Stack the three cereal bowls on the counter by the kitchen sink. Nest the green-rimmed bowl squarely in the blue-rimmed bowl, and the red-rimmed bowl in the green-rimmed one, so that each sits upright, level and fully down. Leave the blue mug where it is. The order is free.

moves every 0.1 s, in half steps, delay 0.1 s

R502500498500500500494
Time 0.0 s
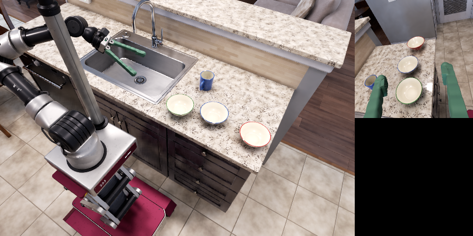C551 R468653439583553483474511404096e337635424

R493494505
R478486514500500502482
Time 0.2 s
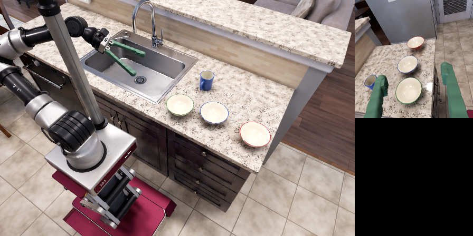C551 R467653439583553483473511404091e336635424

R456476527501500504500
R433468535503500506484
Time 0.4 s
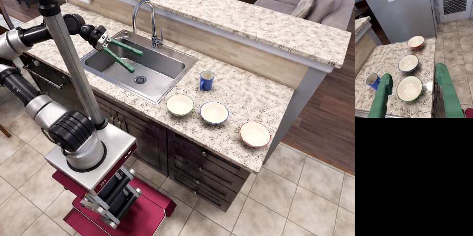C551 R464651441583553483473511404077e335636423

R417468536505500505500e461540467
R406472532507500507483e460536459
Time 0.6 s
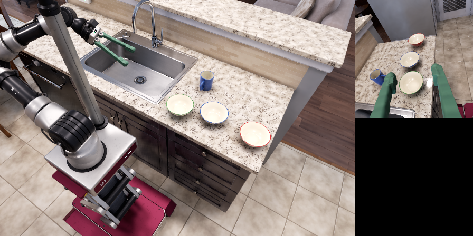C551 R455647446582555484473512404062e333639421

R401474523510498508500
R397476516512496508488
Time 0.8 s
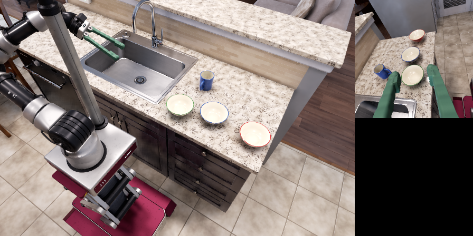C551 R444644449581557486473514405047e329640417

R397478505514496510500
R397478495516494511500
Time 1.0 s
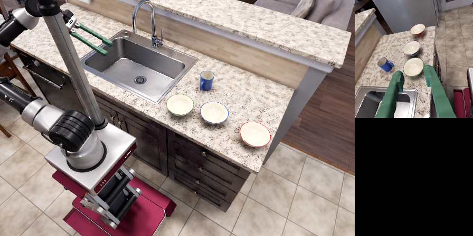C551 R432641451580560490475518405036e326642411

R399478485517492513500e467516425
R399474474519490513500e470514418
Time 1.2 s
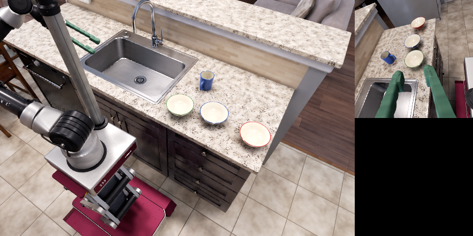C551 R421639450578563497477523406036e322643404

R407470461521490512500e474516417
R413466449523488512500
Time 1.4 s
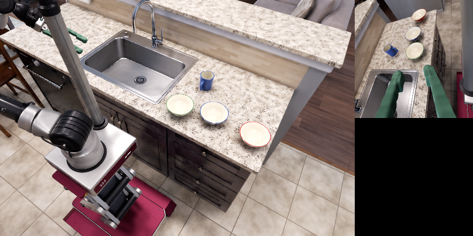C551 R409636447575566504480529407036e319643395

R426460435525488512500
R438456422526488509500
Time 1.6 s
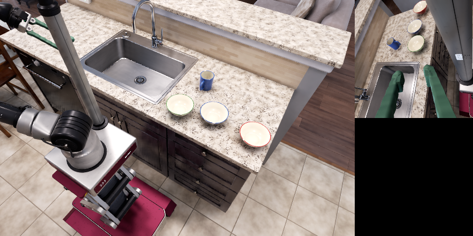C551 R400632442572568514483537409036e317643384

R455454411526486509500
R469454404526486507500e498516405
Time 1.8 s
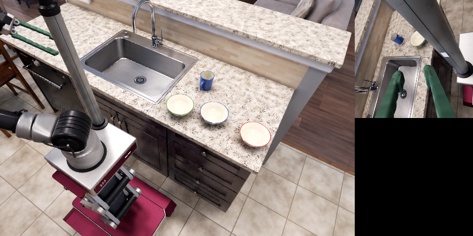C551 R393628433569568525486546412036e316644373

R489454400528488507500e503518408
R505458397528488507500e506522415
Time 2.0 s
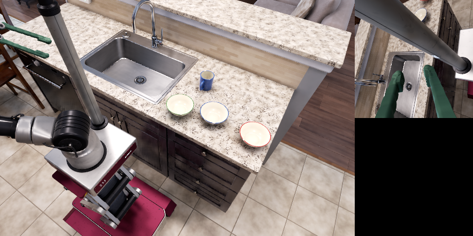C551 R390623423565567536490554417036e316645361

R524464400527488505500e510522425
R540468403529490505500e514522426
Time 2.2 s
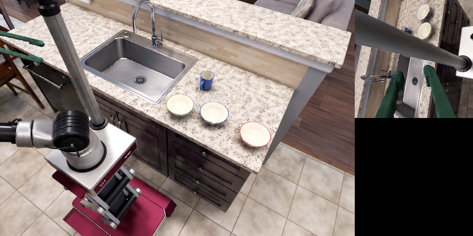C551 R391619412562564546493563422036e318645350

R563472413529490503500e516518434
R582476429526492499500e507512470
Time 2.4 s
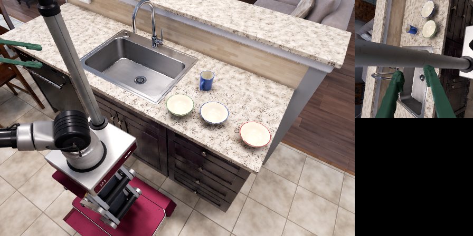C551 R396616402558559556495571430036e321646339

R599482453524496497500e492500522
R609488475519500494500e482484565
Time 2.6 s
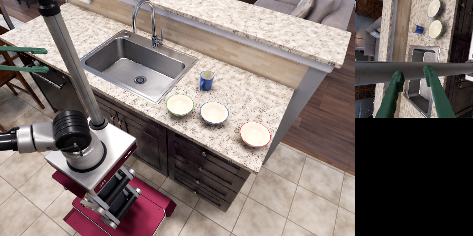C551 R405613395556553563497578437036e323645333

R614492490515504493500e479470594
R616494500513508491500e484460609
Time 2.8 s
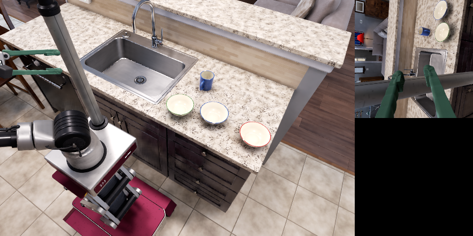C551 R416613394557548567499582442036e323641337

R620500508508512490500e489456622
R618506510504516491500e498460606
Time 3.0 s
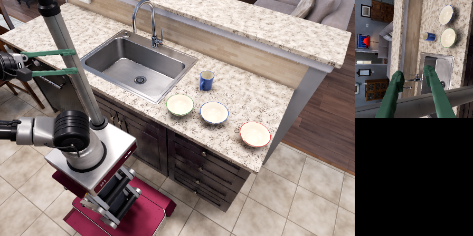C551 R429613394559544567499584446036e324634346

R617512506500520492500
R616516500498522490500
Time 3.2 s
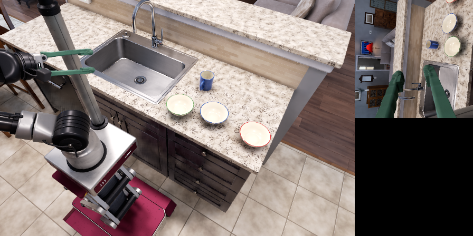C551 R441614396564542564498584447036e326625355

R613520497494522491500
R615526492492526491500
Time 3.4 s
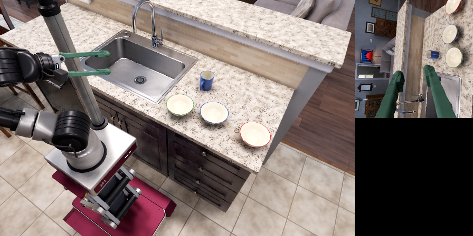C551 R453616396570541558497584445036e330619358

R613530485488528492500e512478553
R609534475487528494500e518476552
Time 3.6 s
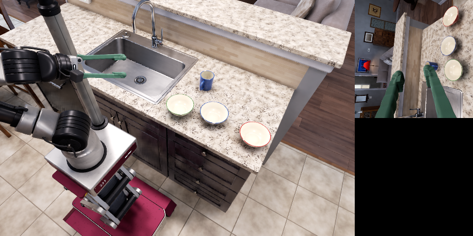C551 R465619395576541550494582442036e334612362

R603538466485528495500e521474555
R604540460481528496500e527472558
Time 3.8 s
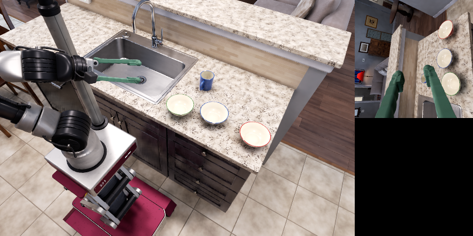C551 R476623392581543540489578439036e340606365

R599540455479526496500e531472555
R598544447479526496500e539472556
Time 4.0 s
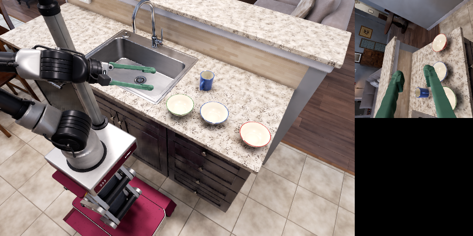C551 R487628388585544528484573434036e347599368

R593546444477526498500e545470555
R593550442475524499500e553468555
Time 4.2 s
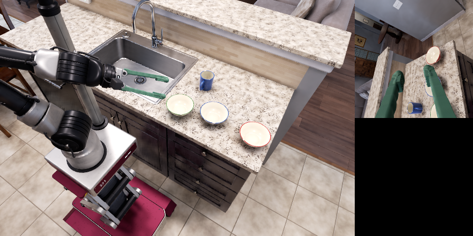C551 R497633383588546516478568430036e356593371

R589550442477520498500
R588556440478516500500
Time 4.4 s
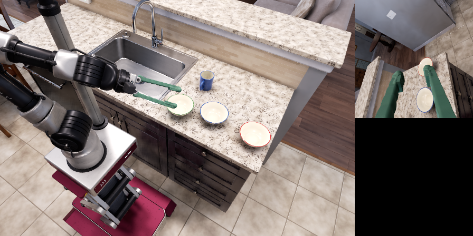C551 R506638377588547505472561426036e366586374

R587560445476514501500
R586566449476510501500
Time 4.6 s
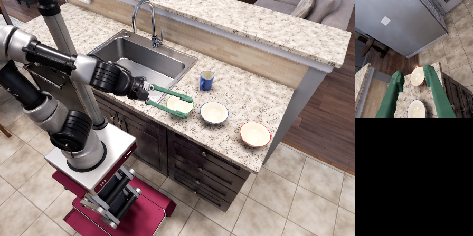C551 R516644371588547496468554422036e379581373

R583572464475506499500
R582576480475502499500
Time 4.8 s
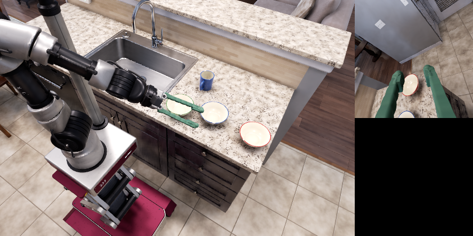C551 R525652367588547489465546419036e393577372

R574576506473496499500
R564576537471490499500
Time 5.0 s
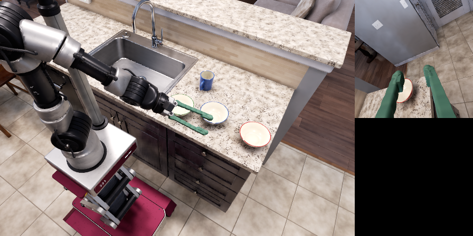C551 R533660366588546485465538415036e408576371

R545570563471486499500
R526564583469484500500
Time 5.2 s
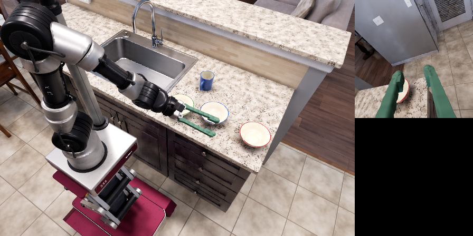C551 R540668371588544484469529409036e422576372

R504554595470484502500
R483546605468482504500
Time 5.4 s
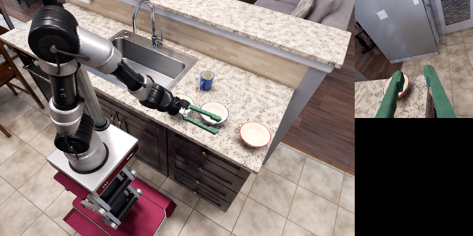C551 R543675380589543484475518405036e432578374

R464540611468482504500
R445534616468482504500
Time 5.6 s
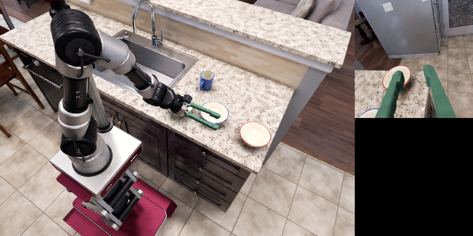C551 R545682388589544485481506402036e437579377

R435532620470480504500
R452542601473480507500
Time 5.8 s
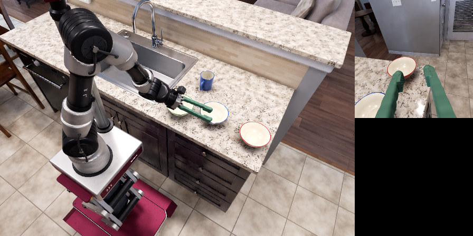C551 R537685402589543487488493401036e441581383

R462550591476478511500
R465552584478476512500
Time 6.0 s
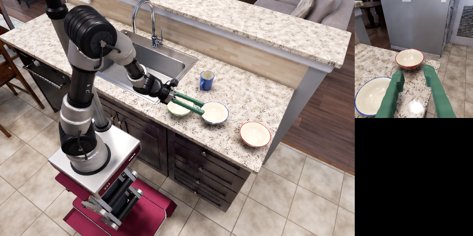C551 R531690413589544489496483402036e445583388

R461552583482474512500
R455548584484474511500
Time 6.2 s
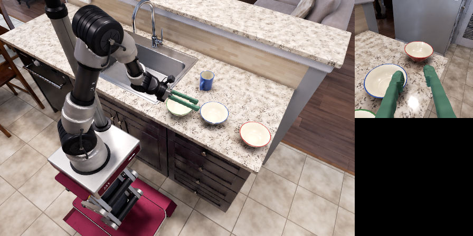C551 R527695422588548493506474404036e449586393

R446546590486472511500
R438544591487472509500
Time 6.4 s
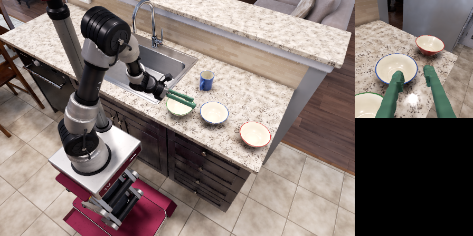C551 R523701431586551499517469406036e452588398

R429542595489470508500
R423538598490470510500
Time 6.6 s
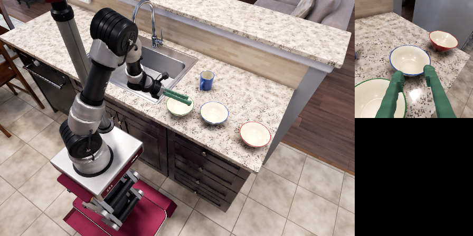C551 R517706440584554506528466410036e453590404

R431538586492472510500
R436538579492472510500
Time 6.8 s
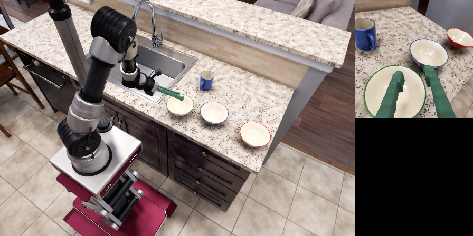C551 R508710451581558513539463416036e453593409

R433534576492472510500
R432528570491474508500
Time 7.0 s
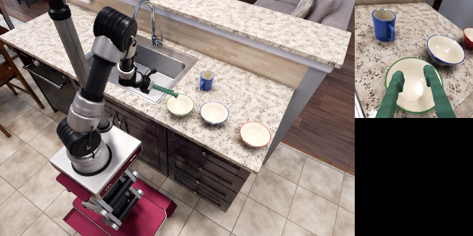C551 R501715459577561519549462422036e454595414

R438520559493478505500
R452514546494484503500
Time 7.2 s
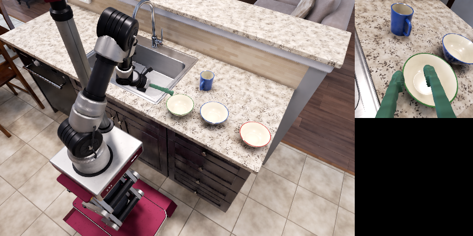C551 R494718466573564524557461428036e453597418

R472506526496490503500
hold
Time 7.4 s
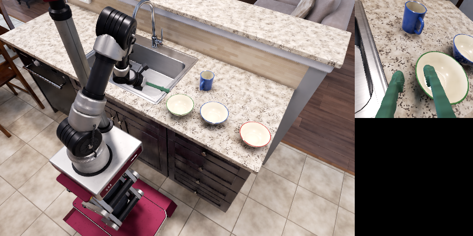C551 R489719470572565526561460432036e452598420

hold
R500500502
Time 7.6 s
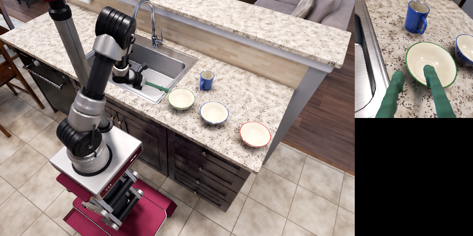C551 R489719470571565527562460432036e452598420

hold
R499500515502498498500
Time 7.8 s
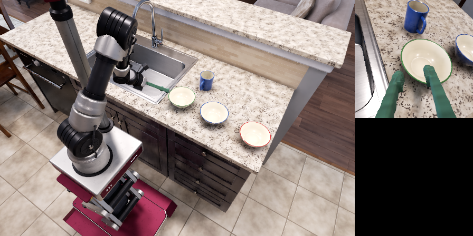C551 R489719470571565527562460432036e452598420

R509500525502492498497
R520508533502488500500
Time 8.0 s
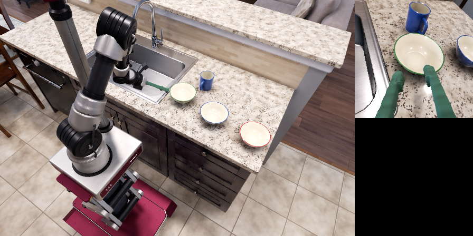C551 R490719472571564528563460433036e452599421

R525518534502488500493
R526526528502490500500
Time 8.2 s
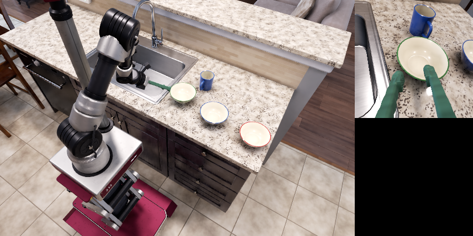C551 R492720475569564532566461436036e454600421

R523530516502494500489
R520532506
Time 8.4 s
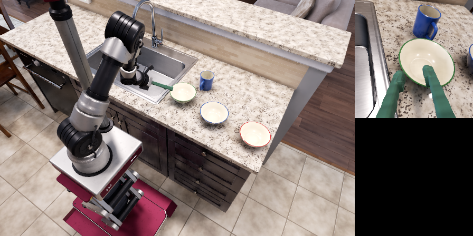C551 R495724478569564534568461438026e457603422

R519536503502500500497
R517532503
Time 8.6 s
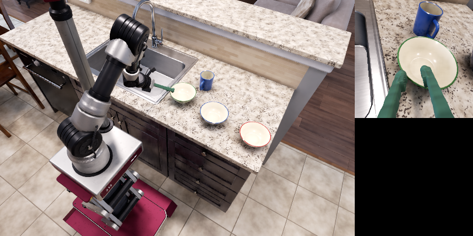C551 R497727478568564535568461438023e461606424

R516528501
R512522500
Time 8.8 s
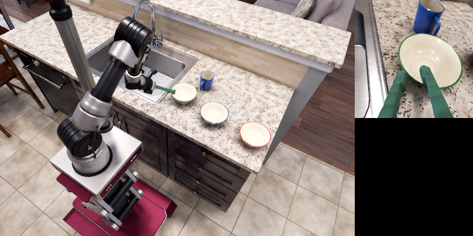C551 R499731478568564535568462438022e463609425

hold
R498502502
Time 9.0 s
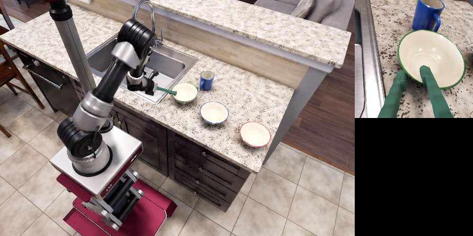C551 R500733478568564535568462437023e465611426

R498500502500500500477
hold
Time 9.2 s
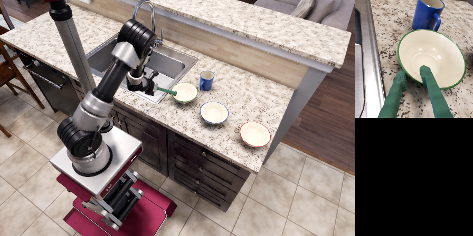C551 R501733478568564535568462437023e465611426

hold
hold
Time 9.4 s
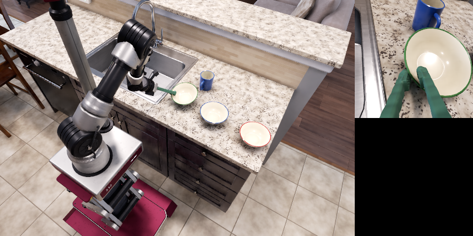C551 R501733478568564535568462438005e466611426

hold
hold
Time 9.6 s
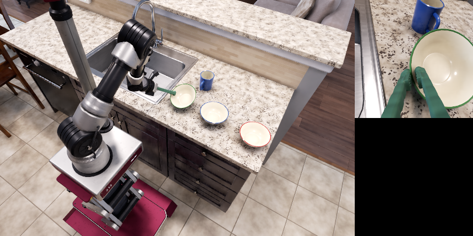C551 R501733478568564535568461437004e466611426

hold
hold
R501480508
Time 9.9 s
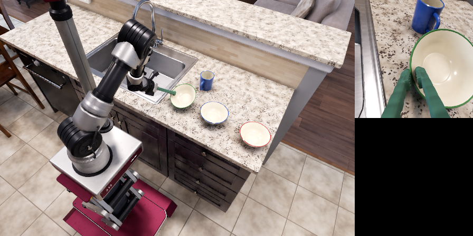C551 R501733478568564535568461438004e465611426

R510460510498500502500
R520438508497500505500
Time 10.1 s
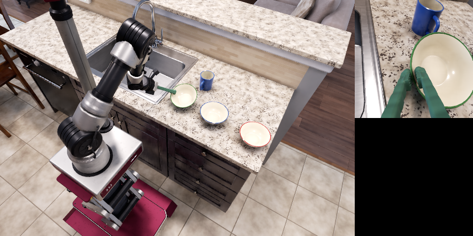C551 R501730479568565535568462438004e465610425

R531418504495502505500
R546414487491502508500
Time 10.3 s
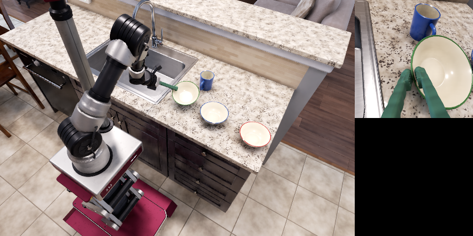C551 R504723479566567534569463438004e462604420

R560422472488502512500
R571444454487502517500
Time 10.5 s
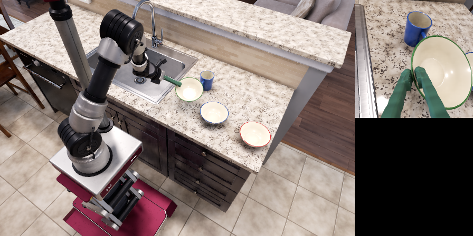C551 R510714477563571530570464439004e457597414

R575468443487502517500
R574486437487500515500
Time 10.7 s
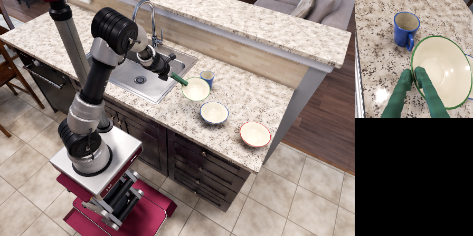C551 R518710471558577526572466440004e454592407

R575496433485500515500e559510438
R568500432484502513500e576522430
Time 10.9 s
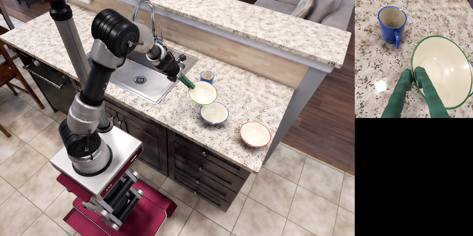C551 R526709464552582522574468441004e455591402

R565502433487502515500e575528433
R546502453490500512500e561526448
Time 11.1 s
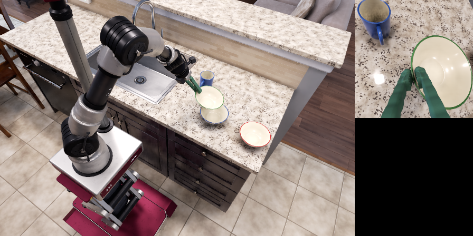C551 R534709456547587517576470442004e462592396

R529500470493500507500e550524462
R512500486494500501500e534518475
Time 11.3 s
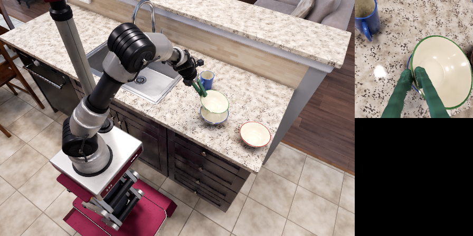C551 R539709452543589514577472443004e467594390

R501500496e524514485
Re518512488
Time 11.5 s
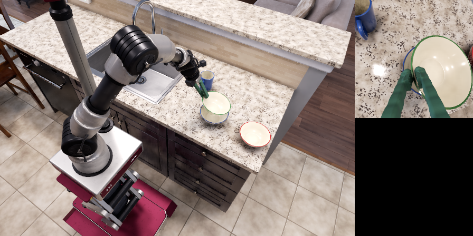C551 R540709450542590513577472443004e469595389

R496498503500500500500
hold
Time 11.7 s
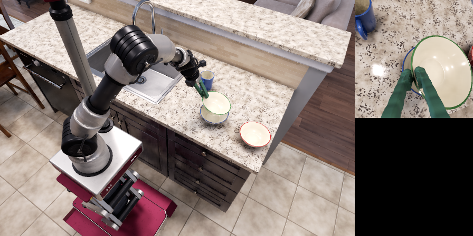C551 R540709450542590513577472443004e469595389

R496498501
hold
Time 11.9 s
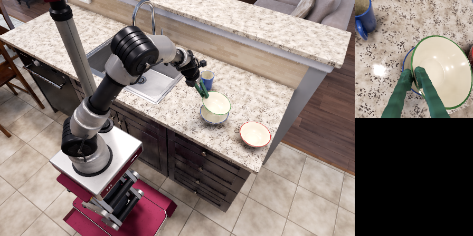C551 R540709450542590513577472443004e469596388

R496508503499500494500
R499524504498500488500e506510521
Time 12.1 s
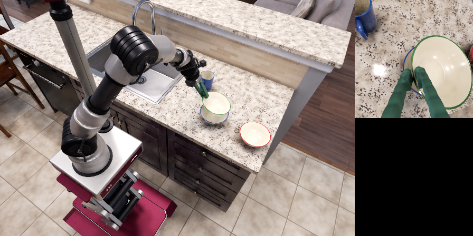C551 R540710450542590513577472443004e469595388

R497538505499500484500e500512541
R495546505500502480500e495514558
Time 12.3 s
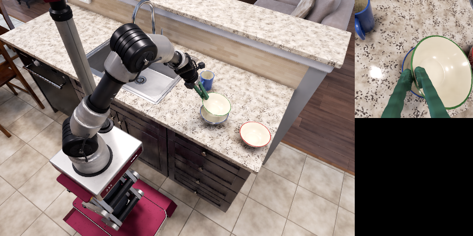C551 R541713451547588513576468443004e468596392

R493548505501502482500e501520559
R493546503500500490500e519526535
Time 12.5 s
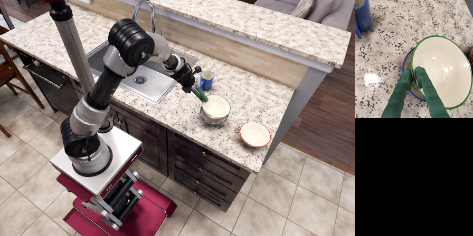C551 R541719451553584513573463443004e466596399

R496540499e529528513
R497532496500500498530e533526504
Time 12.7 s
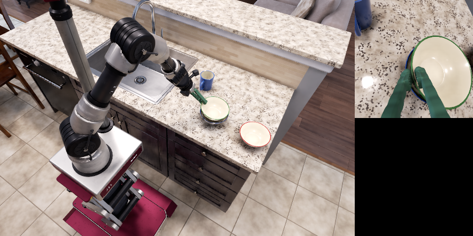C551 R540724451555582513572461443004e466598404

R498518502500500500500
R496506503
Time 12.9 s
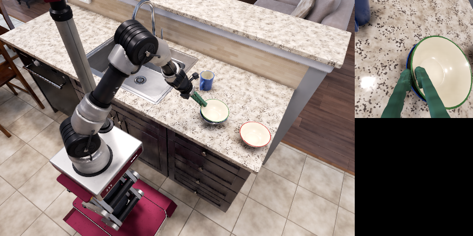C551 R540727451555582514572461443012e468600406

hold
hold
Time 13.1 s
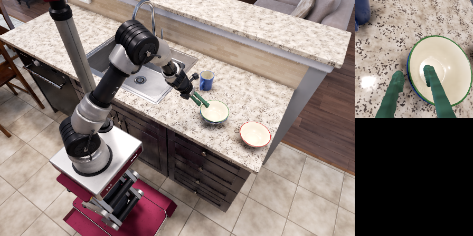C551 R540727451555582514572461443036e469601406

hold
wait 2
R496498503
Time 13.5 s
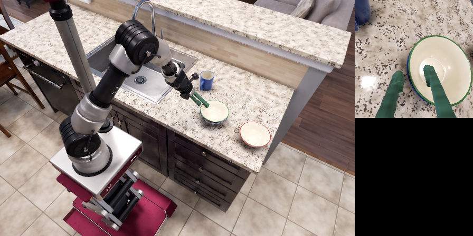C551 R540727451555582514572461443036e469601406

hold
hold
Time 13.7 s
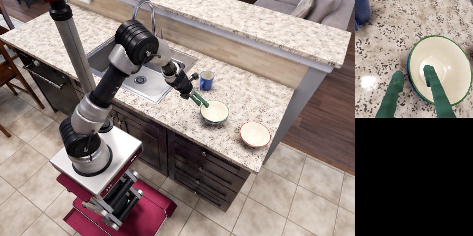C551 R540727451555582514572461443036e468601406

hold
R491480506
R488458510500502498500
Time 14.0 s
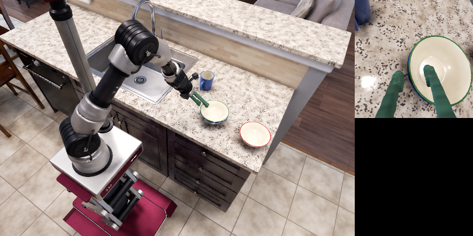C551 R540727451555582514572461443036e468601406

R501440504503506495500
R527436491506512491500
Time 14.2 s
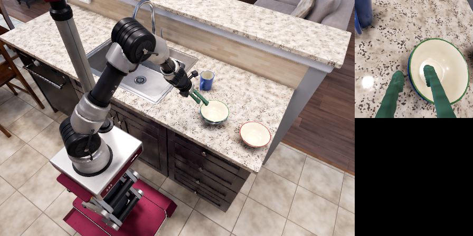C551 R539723452556582513572461442036e465598406

R561456470508518486500
R585484455509520484500
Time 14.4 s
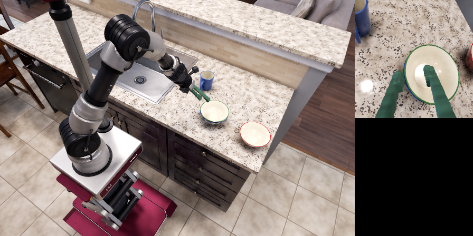C551 R542715451559580513568460438036e462595404

R598500449513522483500
R598506447513522481500
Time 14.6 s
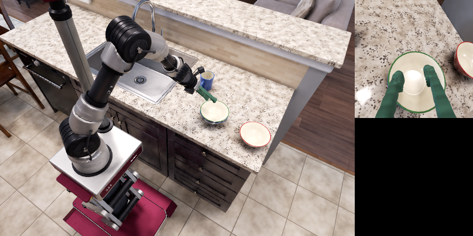C551 R551714446564576511560458432036e465596402

R598510447513522481500
R597512451513522481500
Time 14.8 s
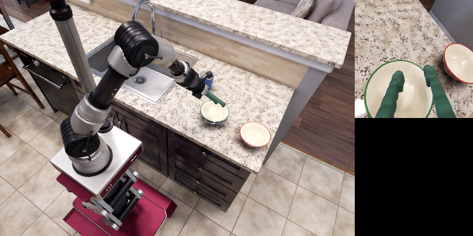C551 R562715440570571509552458425036e470600400

R591516454513520481500
R579516456511518482500
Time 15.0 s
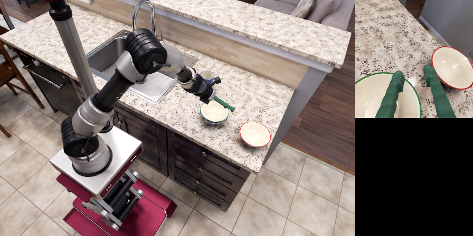C551 R573716435575566506542459419036e477604398

R561512466510514486500
R541510480506510491500
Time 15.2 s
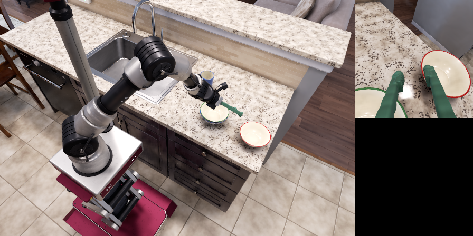C551 R583718429579561503534460415036e483609396

R517504493
hold
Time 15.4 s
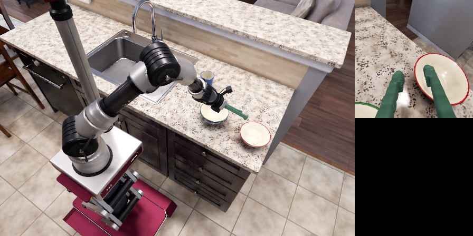C551 R588720427581559501529462412036e486613395

R496498503500500498500
hold
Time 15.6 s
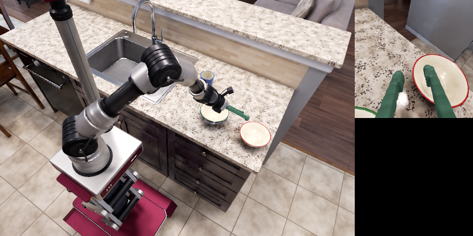C551 R589720426581558501528462412036e487613395

hold
hold
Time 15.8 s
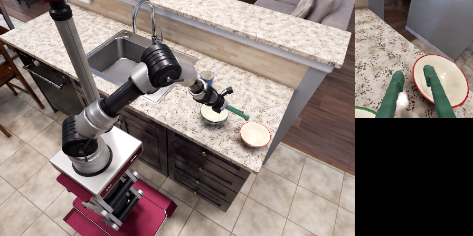C551 R589720427582558501528461412036e487613395

hold
R508516499
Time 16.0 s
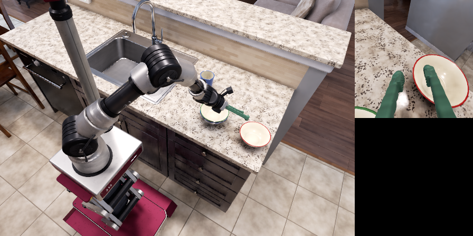C551 R588720427582558501528461412036e487613395

R520534496500500500492
R527544493
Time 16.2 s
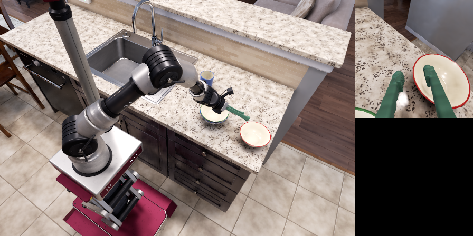C551 R590722426582558501528461412036e488614395

R525542493502498500488
R521536494
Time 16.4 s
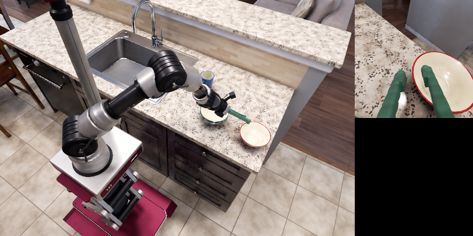C551 R593727425582558501528462412024e491619395

R515528493
R508516499
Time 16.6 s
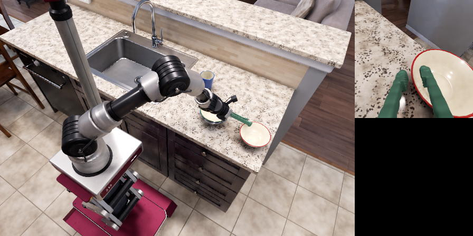C551 R596731424582558502529462412022e494623394

hold
hold
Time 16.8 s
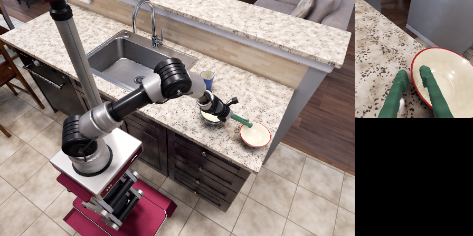C551 R597733424582558502529462412022e496625393

R496496501500500500478
hold
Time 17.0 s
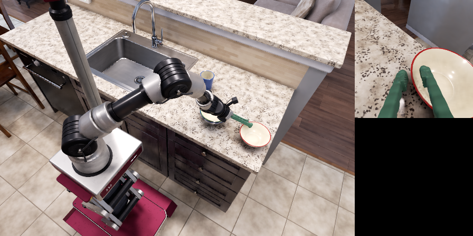C551 R596733424582558502529462412022e496625393

hold
hold
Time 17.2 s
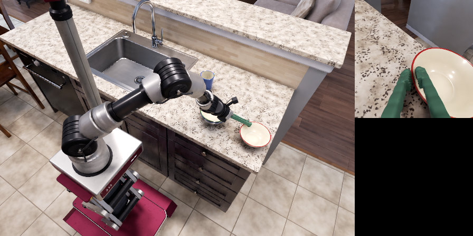C551 R596733424582558502529462412004e496625393

hold
hold
R494480503
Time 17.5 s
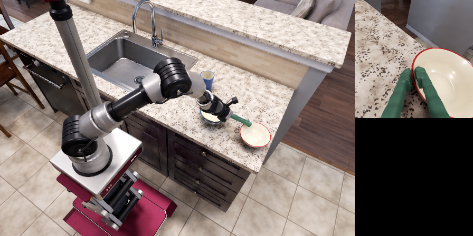C551 R596733424582558502529462412004e496625393

R491458506
R485430509500498500500
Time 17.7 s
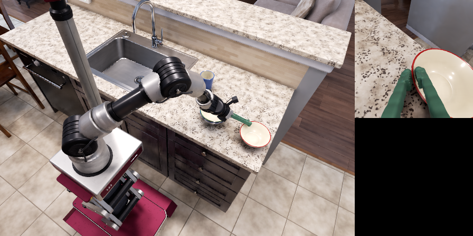C551 R596730424581558502529463412004e495624393

R478410514498496498500
R464404523498494498500
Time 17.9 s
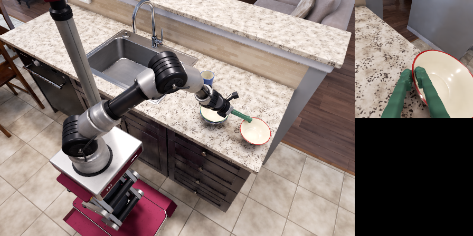C551 R595722425581558503530463412004e492619393

R446414535498492498500
R427436546498488498500
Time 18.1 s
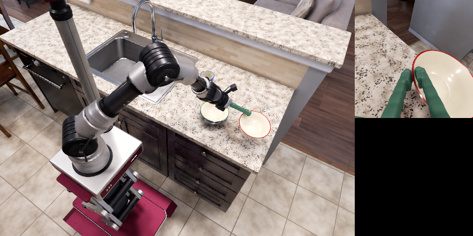C551 R590712428582558505532462413004e485611393

R415462557498488500500
R412482560500488500500
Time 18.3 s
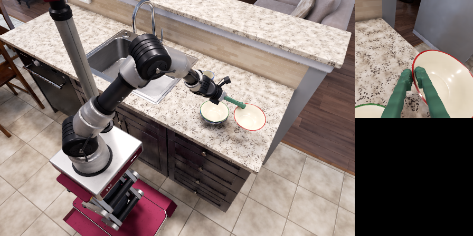C551 R582706433581558509536462415004e479604393

R408496562500488500500
R406502563498488500500
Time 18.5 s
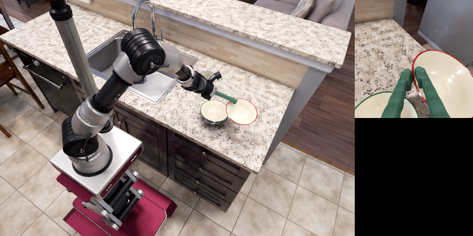C551 R572705440581558513540462416004e474601394

R406502563498486500500
R412502560500488500500
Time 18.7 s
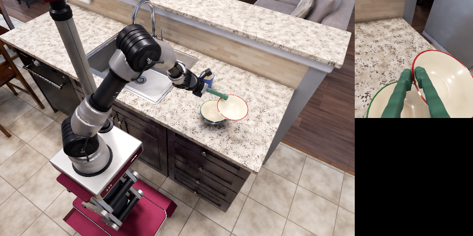C551 R562705446580558516544462419004e471599396

R424500551500490500500
R442500539498492500500
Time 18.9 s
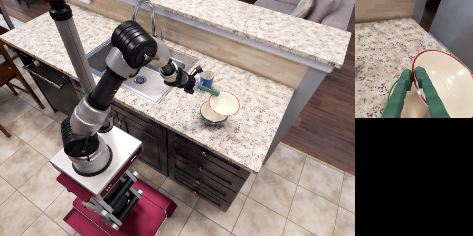C551 R552706452579558520547462420004e468597398

R462500526498494498500
R480498514
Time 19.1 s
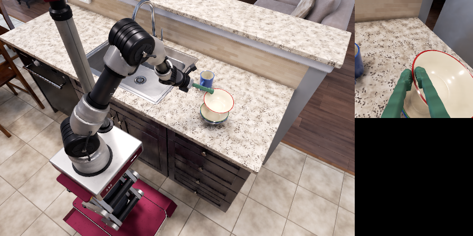C551 R547706456579558522550462422004e466596400

hold
hold
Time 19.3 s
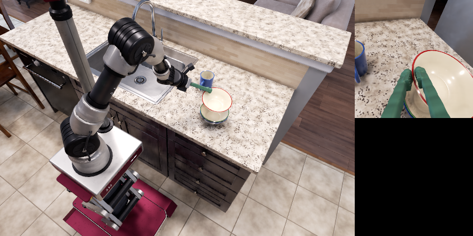C551 R546706456579558522550462422004e465596400

hold
R496512503498500498500
R497530505
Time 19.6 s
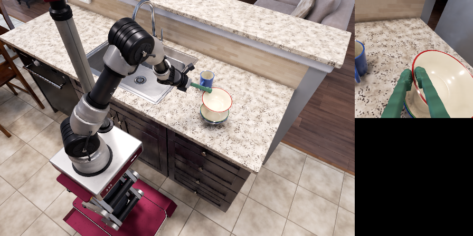C551 R546706456579558522550462422004e465596400

R499548504495500497500
R499554504493500495500
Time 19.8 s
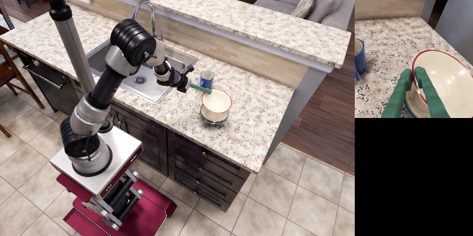C551 R546709457579558522550461423004e468598402

R496550503
R496542503
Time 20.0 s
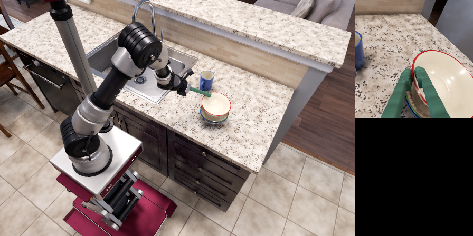C551 R546715457580557521549459424004e472603405

R496530503
R496522503500500500530
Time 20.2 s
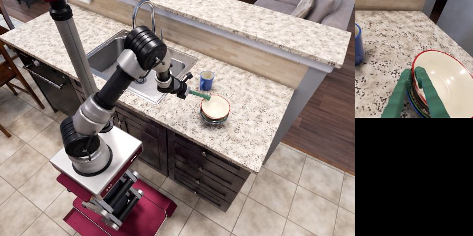C551 R546720457580557521549458424004e475607407

R496512503
hold
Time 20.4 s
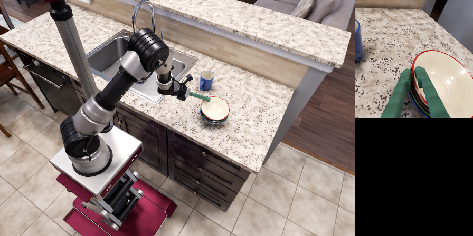C551 R546723457580557521549458424010e477609407

hold
hold
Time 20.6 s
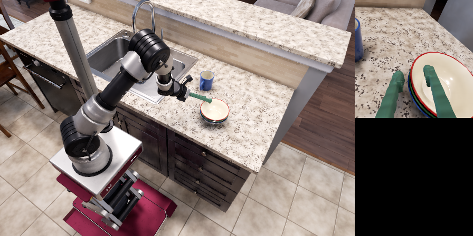C551 R546724457580557521549458424036e477609408

hold
R487482505
R472462505500500500514
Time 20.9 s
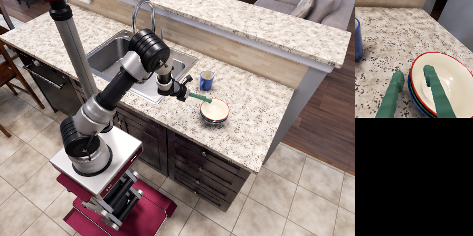C551 R546724457580557521549458424036e477609408

R454440505
R443424503500500500540
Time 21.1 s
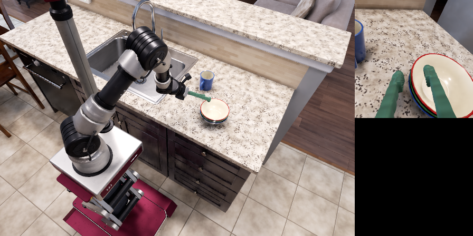C551 R543720457580557521549458424039e474606407

R438422496500502500533
R439426491500502500531
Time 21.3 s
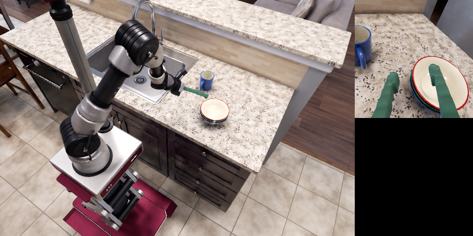C551 R537711457580557521550458424065e466599405

R452442493
R469462496
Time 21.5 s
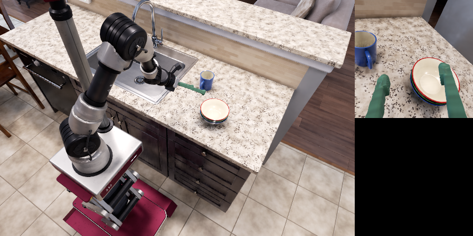C551 R531703456580556521549458423095e458592402

R486482501
hold
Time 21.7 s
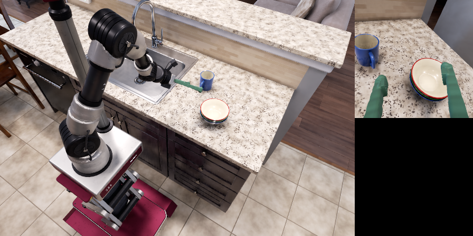C551 R527699455580556521549458423096e453589400

hold
hold
hold
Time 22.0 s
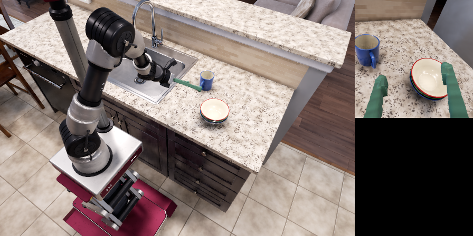C551 R527698455580557520549458423096e452589399

hold
R497498505
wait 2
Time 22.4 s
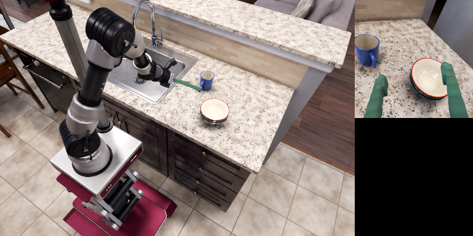C551 R527698455580557520549458423096e452589400

hold
hold
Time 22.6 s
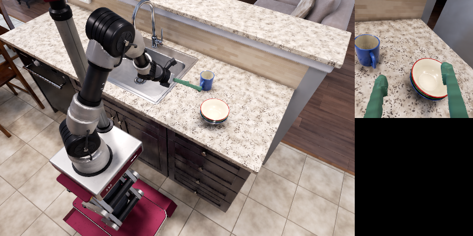C551 R527698455580557520549458423096e452589400

hold
hold
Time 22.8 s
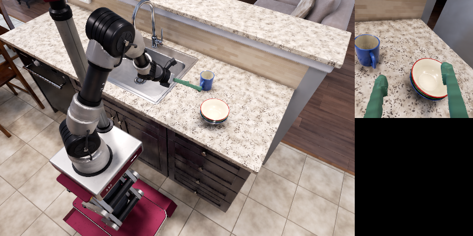C551 R527698455580557520549458423096e452589400

hold
hold
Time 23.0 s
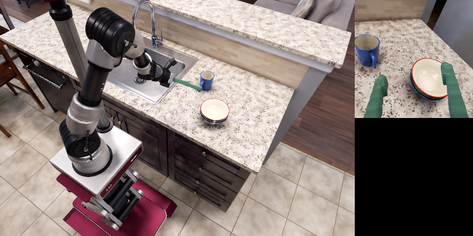C551 R527698455580557520549458423096e452589400

hold
hold
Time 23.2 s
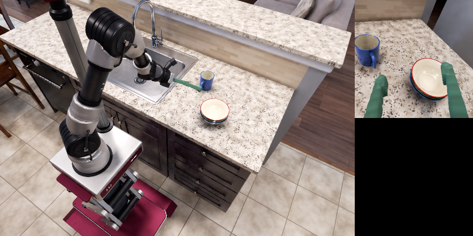C551 R527698455580557520549458423096e452589400

done
